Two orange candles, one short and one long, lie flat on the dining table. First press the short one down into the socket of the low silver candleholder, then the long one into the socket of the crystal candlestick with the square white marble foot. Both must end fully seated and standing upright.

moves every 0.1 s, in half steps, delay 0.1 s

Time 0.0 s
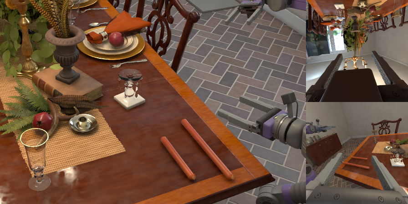C537 R590693633446516417424533556080e676661598 L559679484433516572427502431080e667659519

hold
R500494500 L500494500
R500482500e500482500 L500482500e500484500
R500466500e500466500 L500466500e500466500
R497452501e500456500 L497454501e500458500
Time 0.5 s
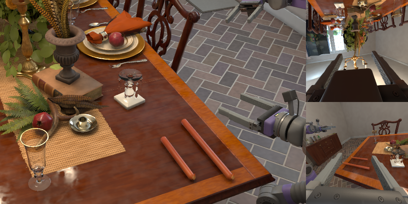C537 R590690633446516417424532556080e676659598 L560676484433516572427502431080e667658519

R497448501e501458498 L497450501e500460500
R500452500e501458498 L500450500e499460502
R500456500e498458499 L500456500e497460501
R500458500e498456499 L500460500e497458501
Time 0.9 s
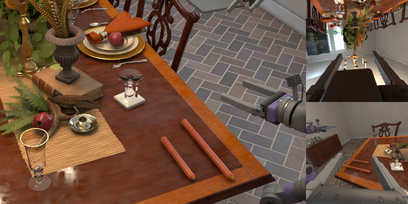C537 R590679633446516417424533556080e676650598 L559665484433516572427502431080e667649520

R500460500e498454499 L500460500e497456503
R500468500e497452501 L500468500e495454502
Re497462503 L500484500e496464500
hold
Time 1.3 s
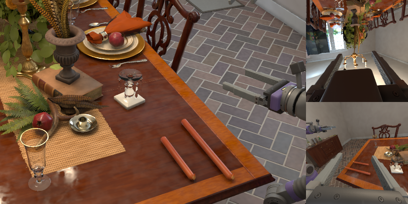C537 R590671633446516417424533556080e676638598 L559658484433516572427502431080e666637520

R503502499
hold
R503496499
L500500500500500500472
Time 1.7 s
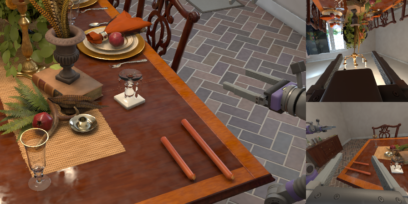C537 R590672633446516417424533556080e676638598 L560658484433516572427502431080e666637520

L497504503
L498512506
L495526511498500499500
L490542518496502498500
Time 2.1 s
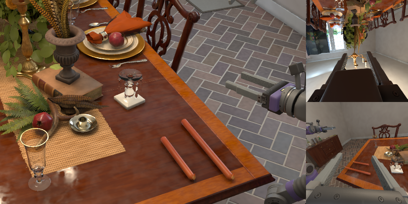C537 R590672633446516417424533556080e676638598 L559660485433516572427502431052e667637520

L484562528493504495500
L482580534490506494500
L482590538485506489500
L482596538481508488500
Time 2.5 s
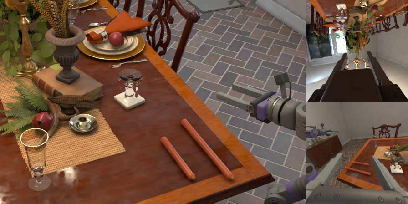C537 R590672633446516417424533556080e676638598 L555677492436525573425501434052e667637517

L481598540481510488500
L481598540481510488500
L482598538479508487500
L482598538479508487500
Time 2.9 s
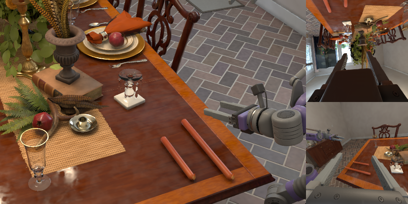C537 R590672633446516417424533556080e676638598 L551696500444538573420499439052e665636512

L482596538479510487500
L482596538479510487500
L482598538481508488500
L482598538481508488500
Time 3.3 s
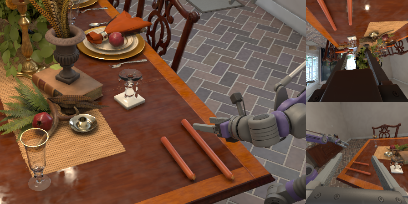C537 R590672633446516417424533556080e676638598 L547717508453553570416498445052e658636507

L482596538481510488500
L482596538479510487500
L482596538479508487500
L483594536481508488500
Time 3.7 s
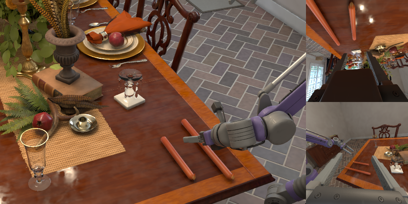C537 R590672633446516417424533556080e676638598 L544738517463567565413498452052e646637502

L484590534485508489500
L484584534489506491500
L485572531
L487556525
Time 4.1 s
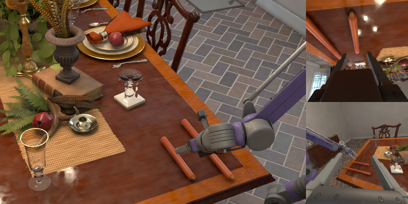C537 R590672633446516417424533556080e676638598 L539759525471575559410500456052e627644501

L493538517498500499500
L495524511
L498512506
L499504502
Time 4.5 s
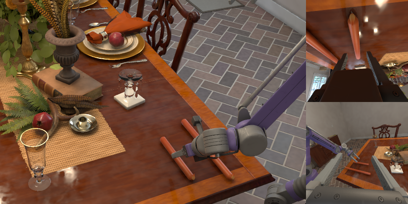C537 R590672633446516417424533556080e676638598 L538765528471576559410500456052e622647501

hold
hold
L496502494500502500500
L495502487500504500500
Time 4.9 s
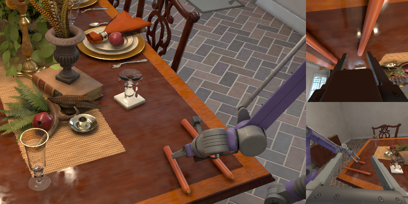C537 R590672633446516417424533556080e676638598 L538765528472576559410500456052e621647501

L490504478500510500500
L487508473500516500500
L486522477500518500500
L485536485500516500500
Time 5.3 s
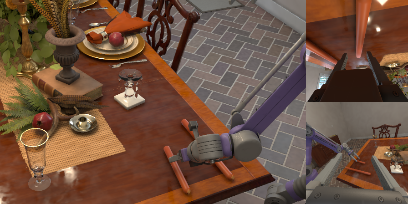C537 R590672633446516417424533556080e676638598 L536767523478576562406500466052e616651498

L488540497500510500500
L492536508
L498526510
L500516506
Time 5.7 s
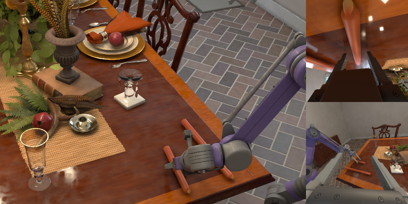C537 R590672633446516417424533556080e676638598 L534775523480575563405500470052e610655497

L499508502
hold
hold
hold
L500500500500500500460
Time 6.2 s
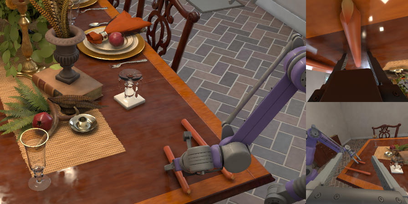C537 R590672633446516417424533556080e676638598 L534776524480576562405500470052e608657497

L500500500500500500460
L500500500500500500460
L500500500500500500466
hold
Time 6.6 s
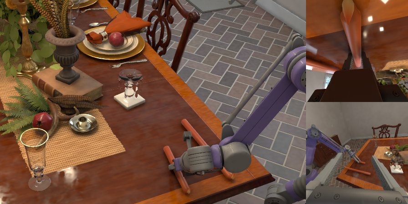C537 R590672633446516417424533556080e676638598 L534776524480576562405500470022e608657497

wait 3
L497490503
L493478506
L487462510496504505500
L480446511492508508500
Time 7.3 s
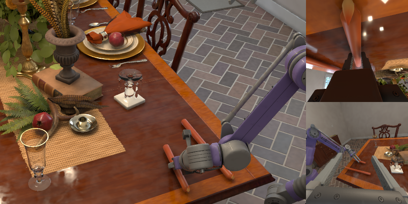C537 R590672633446516417424533556080e676638598 L533774524480576562405500470021e610656498

L476442516486514514500
L473446519480518518500
L472452516476520520500
L472460516476520522500
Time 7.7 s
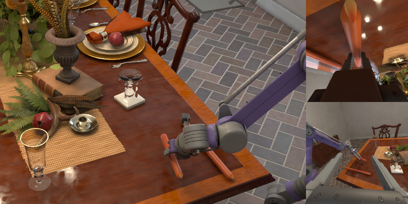C537 R590672633446516417424533556080e676638598 L527761528479581555403487482021e619648502

L471464518476522522500
L471466518476522520500
L468470519476522520500
L467472521476522520500
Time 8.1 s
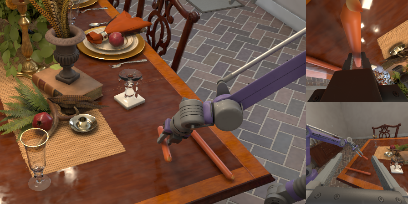C537 R590672633446516417424533556080e676638598 L522754531475586545404472499021e623646504

L466474520476520520500
L465476522476520522500
L465478522476522522500
L462478523474522520500
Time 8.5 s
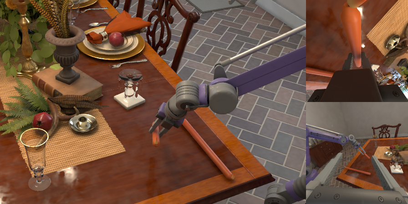C537 R590672633446516417424533556080e676638598 L514749535467588533411459521021e625646507

L460480522476520520500
L460484524476522520500
L460486524476522522500
L460488524476520522500
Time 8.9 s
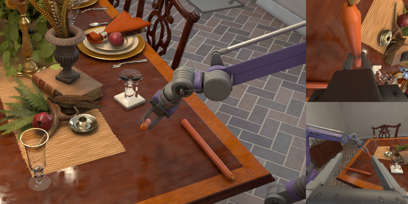C537 R590672633446516417424533556080e676638598 L505744541458588522425452545021e623647510

L461488525476520520500
L460490524474522520500
L459492526476522520500
L459492526476522520500
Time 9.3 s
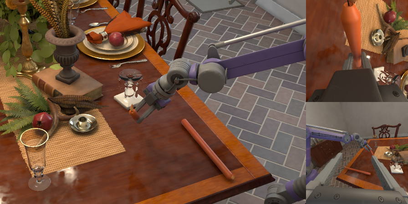C537 R590672633446516417424533556080e676638598 L497742546448584514439452563021e621648513

L458492523476522522500
L459494526476522522500
L459494526476520520500
L459494526476520520500
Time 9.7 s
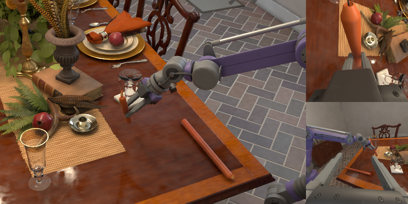C537 R590672633446516417424533556080e676638598 L487741552436576508460458582021e616653517

L459494526476522520500
L458492523474522520500
L458492523474522520500
L459494526476522522500
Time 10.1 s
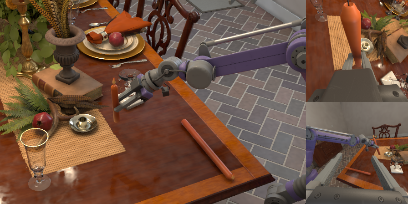C537 R590672633446516417424533556080e676638598 L478739557427568506480470593021e612657520

L459494526476522522500
L459496526476522520500
L455498529476522520500
L450500531478520521500
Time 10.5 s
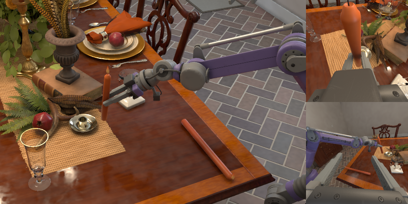C537 R590672633446516417424533556080e676638598 L469738563418557507499486599021e607663523

L447506534482516516500
L444510535486512512500
L453512530491508507500
L464514524
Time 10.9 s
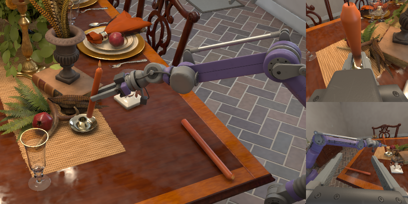C537 R590672633446516417424533556080e676638598 L457740570413549510511500599021e599673527

L476512516
L485508511
L491504505
hold
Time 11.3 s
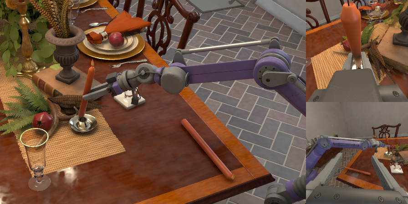C537 R590672633446516417424533556080e676638598 L452742574413548510512500599021e596678529

hold
hold
L506508496
L511514494
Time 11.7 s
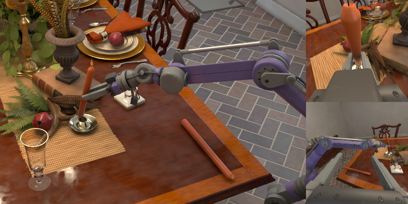C537 R590672633446516417424533556080e676638598 L452742573413548510512500599021e596678529

L509516495
L503512499
L500508500
L502506501
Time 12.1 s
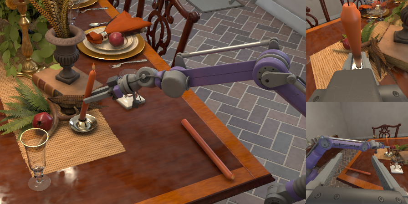C537 R590672633446516417424533556080e676638598 L453745573413548510512500599021e597678529

hold
L504500500
L503500499
L500500500501500498500
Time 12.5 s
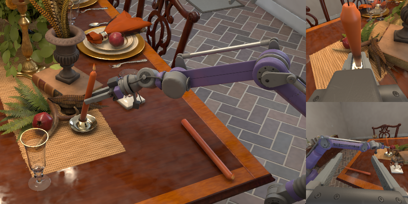C537 R590672633446516417424533556080e676638598 L454746573413548510512500599021e597678529

L494502500499500491500
L491502501497500486500
L487504501498500484500
L487506501498500484500
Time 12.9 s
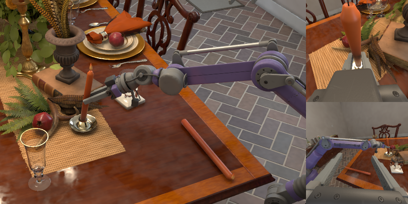C537 R590672633446516417424533556080e676638598 L453746573417555510512500599021e596679529

L486508503498500484500
L488508502497500486500
L493506501499500491500
hold
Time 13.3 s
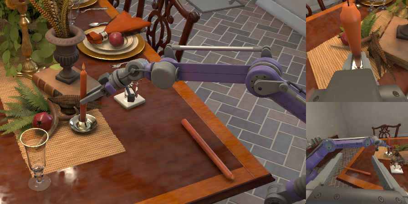C537 R590672633446516417424533556080e676638598 L450747573423564509512500599021e592686529

hold
L497508501499500497500
L496512500498500495500
L496518500500500496500
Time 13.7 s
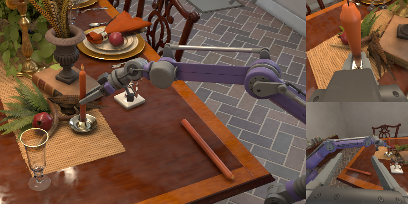C537 R590672633446516417424533556080e676638598 L450748573424565509512500599021e592687529

L497520501
L498520499
L497522501
L497522501
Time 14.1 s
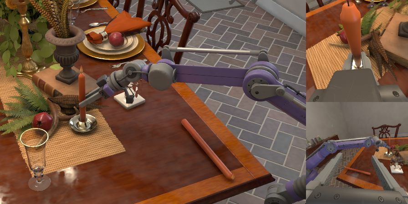C537 R590672633446516417424533556080e676638598 L449751573425565509512500599021e591689530

L497520501
L497516501
L497514501
L497512501499500497500
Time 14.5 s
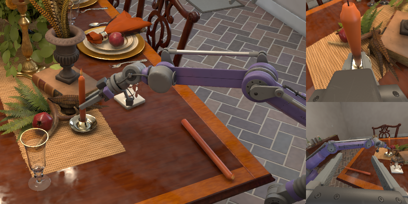C537 R590672633446516417424533556080e676638598 L449753573425565509512500599021e590690530

hold
hold
L497506501501500498531
L497502501
hold
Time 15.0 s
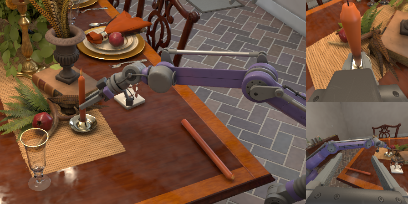C537 R590672633446516417424533556080e676638598 L449753573425566509512500599021e590690530

L499502502
hold
hold
hold
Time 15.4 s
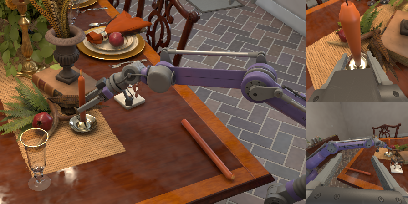C537 R590672633446516417424533556080e676638598 L449753573426566509512500599052e590691530

L500500500
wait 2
L507494499
L516486498
L532476496
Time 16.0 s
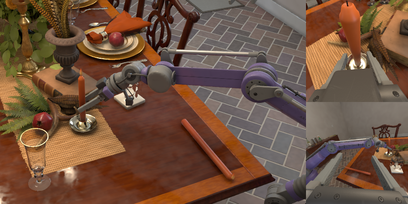C537 R590672633446516417424533556080e676638598 L450752573426566509512500599052e592688529

L549468492501498498500
L567464489507490494500
L578466485515484489500
L573476485520480484500
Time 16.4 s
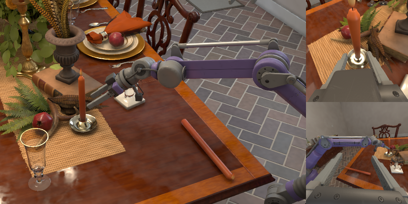C537 R590672633446516417424533556080e676638598 L462745571427568508507496600052e601671527

L561488484522478483500
L553496487525476482500
L551498487523476481500
L551500487523476481500
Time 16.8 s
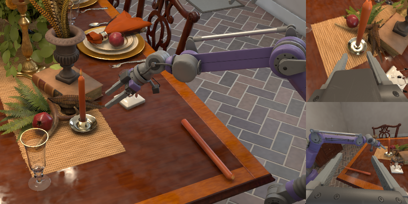C537 R590672633446516417424533556080e676638598 L475743568434575509489479597052e607662524

L551500487522476483500
L551502487524476484500
L550506489525476482500
L550506489523476481500
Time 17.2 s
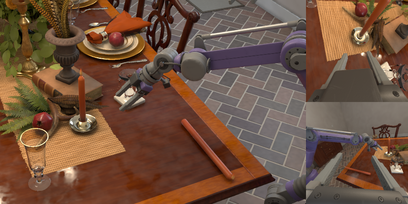C537 R590672633446516417424533556080e676638598 L486743565442581512469465588052e613656521

L550506489523476481500
L551508487524476484500
L551508487524476484500
L551508487522476483500
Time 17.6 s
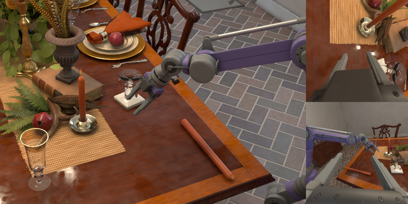C537 R590672633446516417424533556080e676638598 L497744563450585517449455574052e618651518

L550508489523478481500
L550508489525478482500
L550506489525476482500
L550506489522476483500
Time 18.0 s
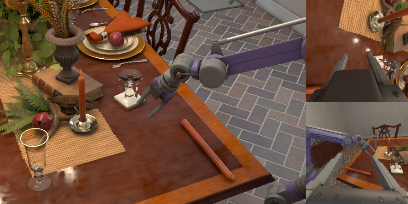C537 R590672633446516417424533556080e676638598 L507746561456587523434452558052e622648515

L550508489522476483500
L550508489523476481500
L548506488525478482500
L548506488524478484500
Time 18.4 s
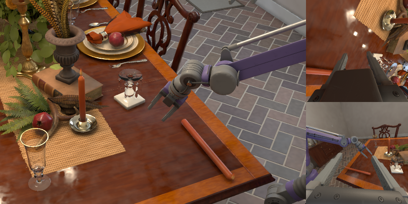C537 R590672633446516417424533556080e676638598 L518747558463588531419453536052e628645512

L550506489522476483500
L550506489523476481500
L548504490525476482500
L548504490524476484500
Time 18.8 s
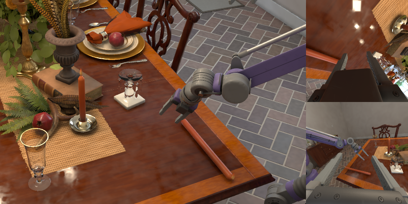C537 R590672633446516417424533556080e676638598 L530749555468585541409461509052e634641509

L548506488522478483500
L550506489522478483500
L548506490523476481500
L548508490525476482500
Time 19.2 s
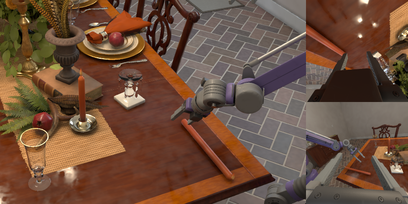C537 R590672633446516417424533556080e676638598 L539750553469582549405471490052e638640507

L548510490524476484500
L550512490522476483500
L551518493522478483500
L555534497521480485500
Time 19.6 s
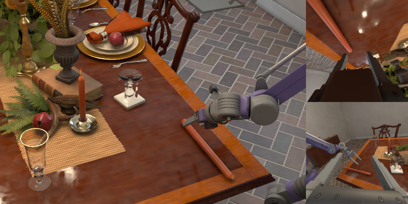C537 R590672633446516417424533556080e676638598 L551752551470575559407488466052e642639506

L553548503518484488500
L535552510510490491500
L515550517
L502538516
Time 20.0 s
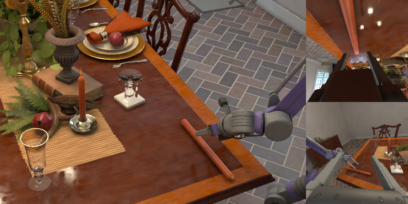C537 R590672633446516417424533556080e676638598 L560762552469570564410500456052e633642507

L498524510
L498510504
L499502502
hold
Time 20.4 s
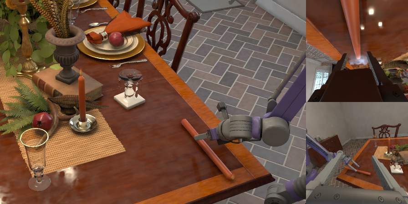C537 R590672633446516417424533556080e676638598 L560766554469571564410500456052e629643508

hold
L496504505
L494512510
L489522521
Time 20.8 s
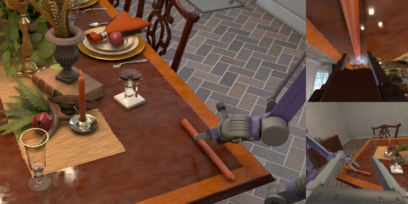C537 R590672633446516417424533556080e676638598 L559767555469571563410500456052e628644508

L486530529
L486534529
L488532523
L491522516
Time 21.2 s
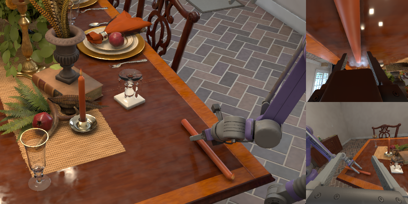C537 R590672633446516417424533556080e676638598 L556774561469571563410500456052e619650512

L495514511
hold
hold
hold
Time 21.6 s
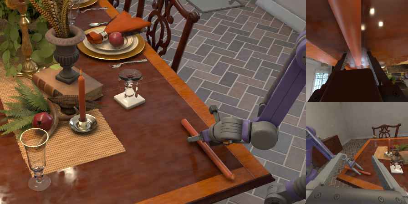C537 R590672633446516417424533556080e676638598 L556776562469571563410500456052e617651513

L500500500500500500460
L500500500500500500460
L500500500500500500460
L500500500500500500462
hold
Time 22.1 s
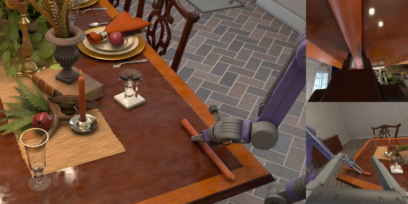C537 R590672633446516417424533556080e676638598 L556776562469571563410500456023e617651513

hold
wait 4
L497490501
L497478503
L494460504497502501500
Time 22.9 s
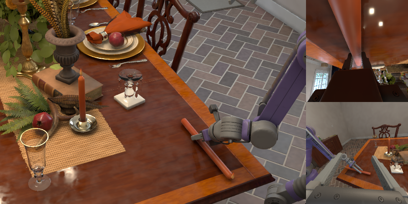C537 R590672633446516417424533556080e676638598 L555774563469571564410500456022e619650513

L492442508493506506500
L490430509486514512500
L489428511480520516500
L487434510478522517500
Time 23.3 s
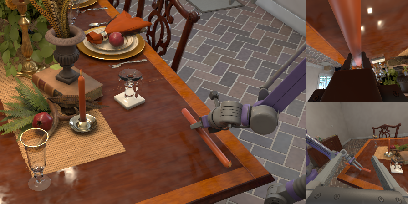C537 R590672633446516417424533556080e676638598 L553760564470575559407490466022e634641510

L487442510477522519500
L486446512477522519500
L485448511475522518500
L483450515475524518500
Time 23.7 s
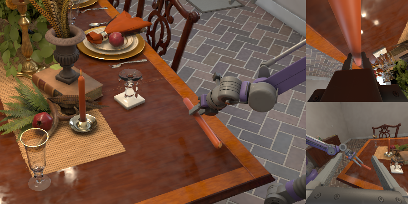C537 R590672633446516417424533556080e676638598 L551749566469580552405475482022e643638508

L480450516475524518500
L478452517477524519500
L477454519477522519500
L474456520475522518500
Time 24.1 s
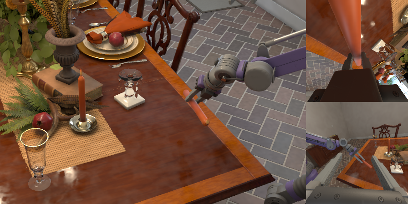C537 R590672633446516417424533556080e676638598 L546739570467584542408461506022e648637507

L473456523476524516500
L470460526476524516500
L468462526477522519500
L465464527477522519500
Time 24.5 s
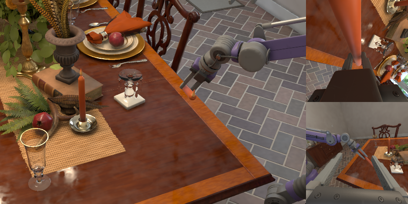C537 R590672633446516417424533556080e676638598 L540730575463587532416453529022e648637507

L464468528477524519500
L462472530475524518500
L460476533475522518500
L458478532475522518500
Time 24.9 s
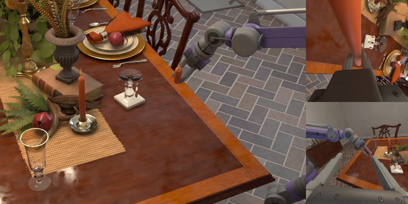C537 R590672633446516417424533556080e676638598 L532723581456587524430450551022e643639511

L458480532477524519500
L458484532477524519500
L459486535475524518500
L457486536475522518500
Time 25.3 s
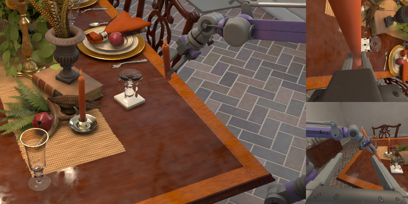C537 R590672633446516417424533556080e676638598 L522719589448584516450454573022e635642518

L457486536477522519500
L456486533477524519500
L458488534475524518500
L458488534475524518500
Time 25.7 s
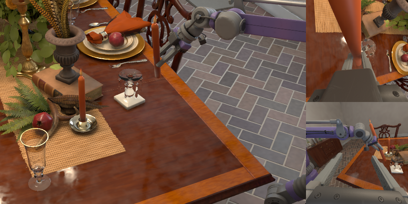C537 R590672633446516417424533556080e676638598 L512716597439579511469464588022e629647525

L457488536477522519500
L452490538477522519500
L447494543478522517500
L447502545484518513500
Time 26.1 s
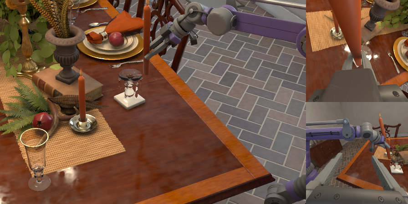C537 R590672633446516417424533556080e676638598 L502714605431572509489478597022e622654532

L447508543490512509500
L455510535493506506500
L467512527
L479510519
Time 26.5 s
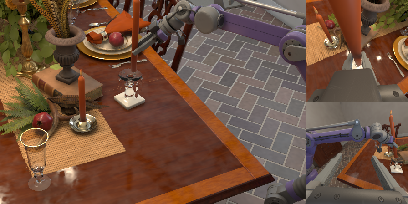C537 R590672633446516417424533556080e676638598 L492717613429570508495483598022e615663539

L486508512
hold
hold
L500500500
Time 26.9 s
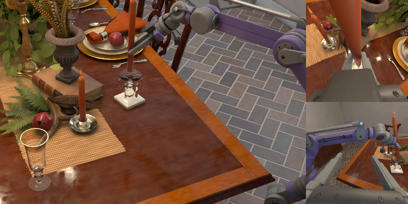C537 R590672633446516417424533556080e676638598 L490718614429570509495483598022e613666541

hold
hold
L502508496500502500500
L503516493500504500500
L501518492500504500500
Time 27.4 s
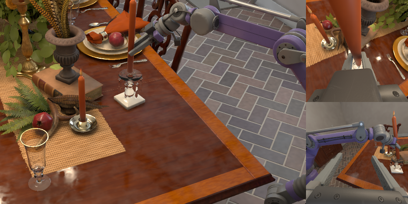C537 R590672633446516417424533556080e676638598 L490719614429570509496483598022e613666541

L502514496
L500510500
L500504500
L499502497
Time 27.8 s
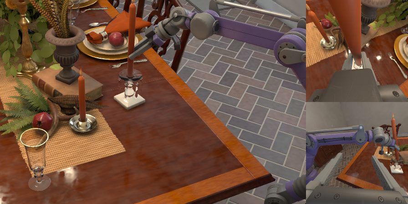C537 R590672633446516417424533556080e676638598 L491722613429570510497483598022e614665540

L500500496
L500500500495502502500
L500500506488504502500
L501500509484510502500
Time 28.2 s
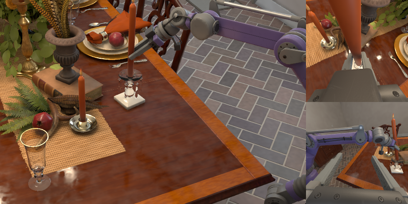C537 R590672633446516417424533556080e676638598 L491722614429570509499486599022e613665540

L501500509485516505500
L501500509487520505500
L500500506488522504500
L498500504491520501500
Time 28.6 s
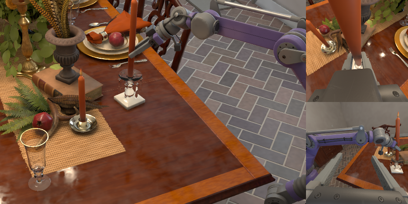C537 R590672633446516417424533556080e676638598 L491722616429569513513495599022e614665540

L497500501493514501500
L497502501496500500500
R500500500 L498502499496488500500
L498502499496480498500
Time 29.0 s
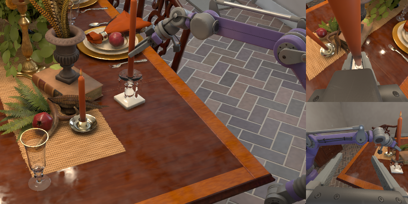C537 R590672633446516417424533556080e676638598 L491722616429569513517498599022e613665540

L498504499498478499500
L497504501498486499500
L497504501498498499500
L497506501499504497500
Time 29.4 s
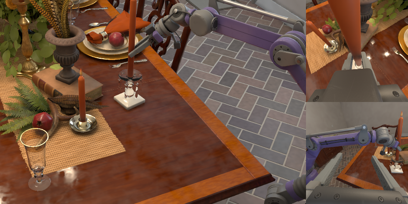C537 R590672633446516417424533556080e676638598 L491722617429570505506499600022e612670544

L497506503498508499500
L498504504498506499500
L499502502
hold
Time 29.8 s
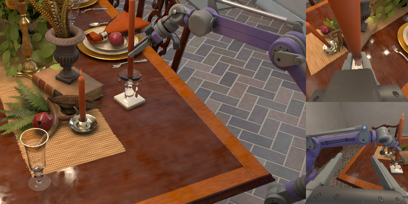C537 R590672633446516417424533556080e676638598 L490723617430571506509500600022e612670544

hold
L498504499500502500500
L498508499501502498500
L498510499501504498500
L499510502498504499500
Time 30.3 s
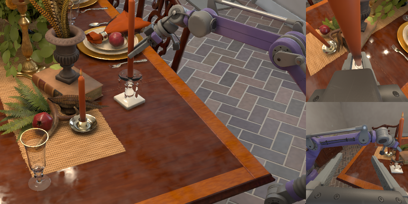C537 R590672633446516417424533556080e676638598 L490723617430571508511500599022e612669543

L500512500
L498514499501498498500
L498516499501496498500
L497518501499496497500
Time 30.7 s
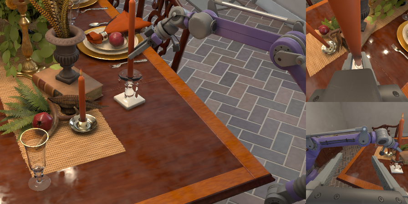C537 R590672633446516417424532556080e676638598 L491724617430571508511500599022e612669543

L498522499499494497500
L496522498501494498500
L498518499499496497500
L497520501499496497500
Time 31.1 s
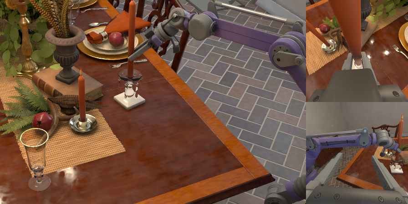C537 R590672633446516417424533556080e676638598 L491727617429570506508500600022e611670544

L496520498499498497500
L496518498501502498500
L496516498499504497500
L496516500
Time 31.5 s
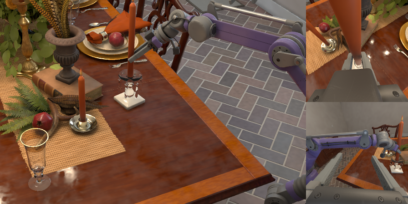C537 R590672633446516417424533556080e676638598 L491729617429571506509500600022e611670544

L498510499499502497500
L498510499500502500500
L498510499501502498500
L496510498
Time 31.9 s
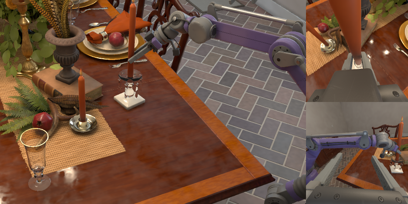C537 R590672633446516417424533556080e676638598 L491729617429570507510500599022e612670544

L496510498499500497500
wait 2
L496506498499500497540
L496502498499500497540
L496502498499500497540
L498500499499500497540
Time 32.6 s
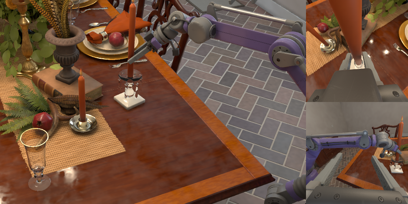C537 R590672633446516417424533556080e676638598 L490729617430571507510500599045e611670544

L500500500500500500535
hold
hold
hold
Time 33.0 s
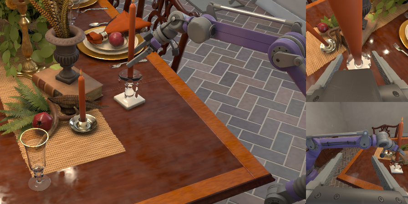C537 R590672633446516417424533556080e676638598 L490729617430571507510500599080e611670544

L506494500
L513488499
L525476497
L536464496
L548450494501500503500
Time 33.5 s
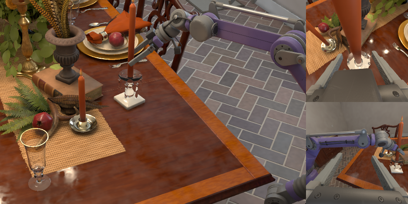C537 R590672633446516417424533556080e676638598 L493726617430571507510500599080e613667543

L557438493501500507500
L563432494502500512500
L565430495501500513500
L561434493501500513500
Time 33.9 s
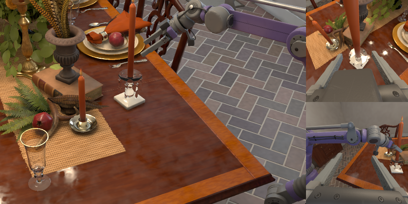C537 R590672633446516417424533556080e676638598 L505714615427567508511500599080e623656537

L554440495502500512500
L543452496501500509500
L534462497500498506500
L522474498
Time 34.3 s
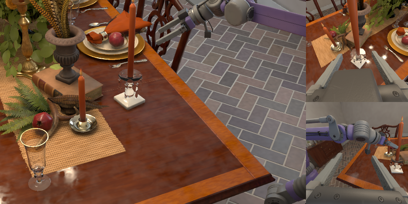C537 R590672633447516417424533556080e676638598 L516701614421561509511500599080e632647530

L514486497499500502500
L507494499
hold
hold
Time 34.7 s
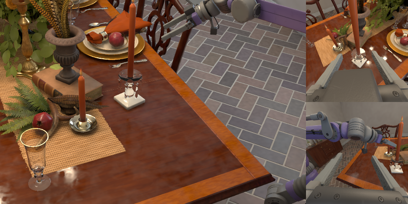C537 R590672633446516417424533556080e676638598 L520697614420559508510500599080e635646528

hold
hold
hold
hold
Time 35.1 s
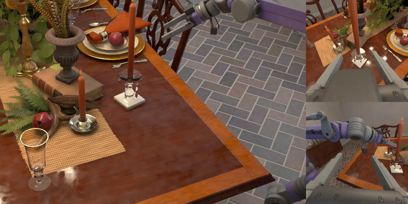C537 R590672633446516417424533556080e676638598 L520697614420559508510500599080e635646528

hold
hold
hold
hold
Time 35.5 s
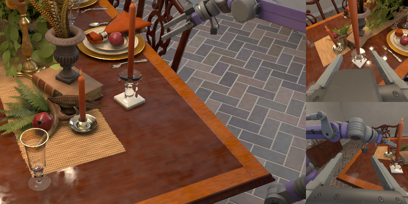C537 R590672633446516417424533556080e676638598 L520697614420559508510500599080e635646528

done
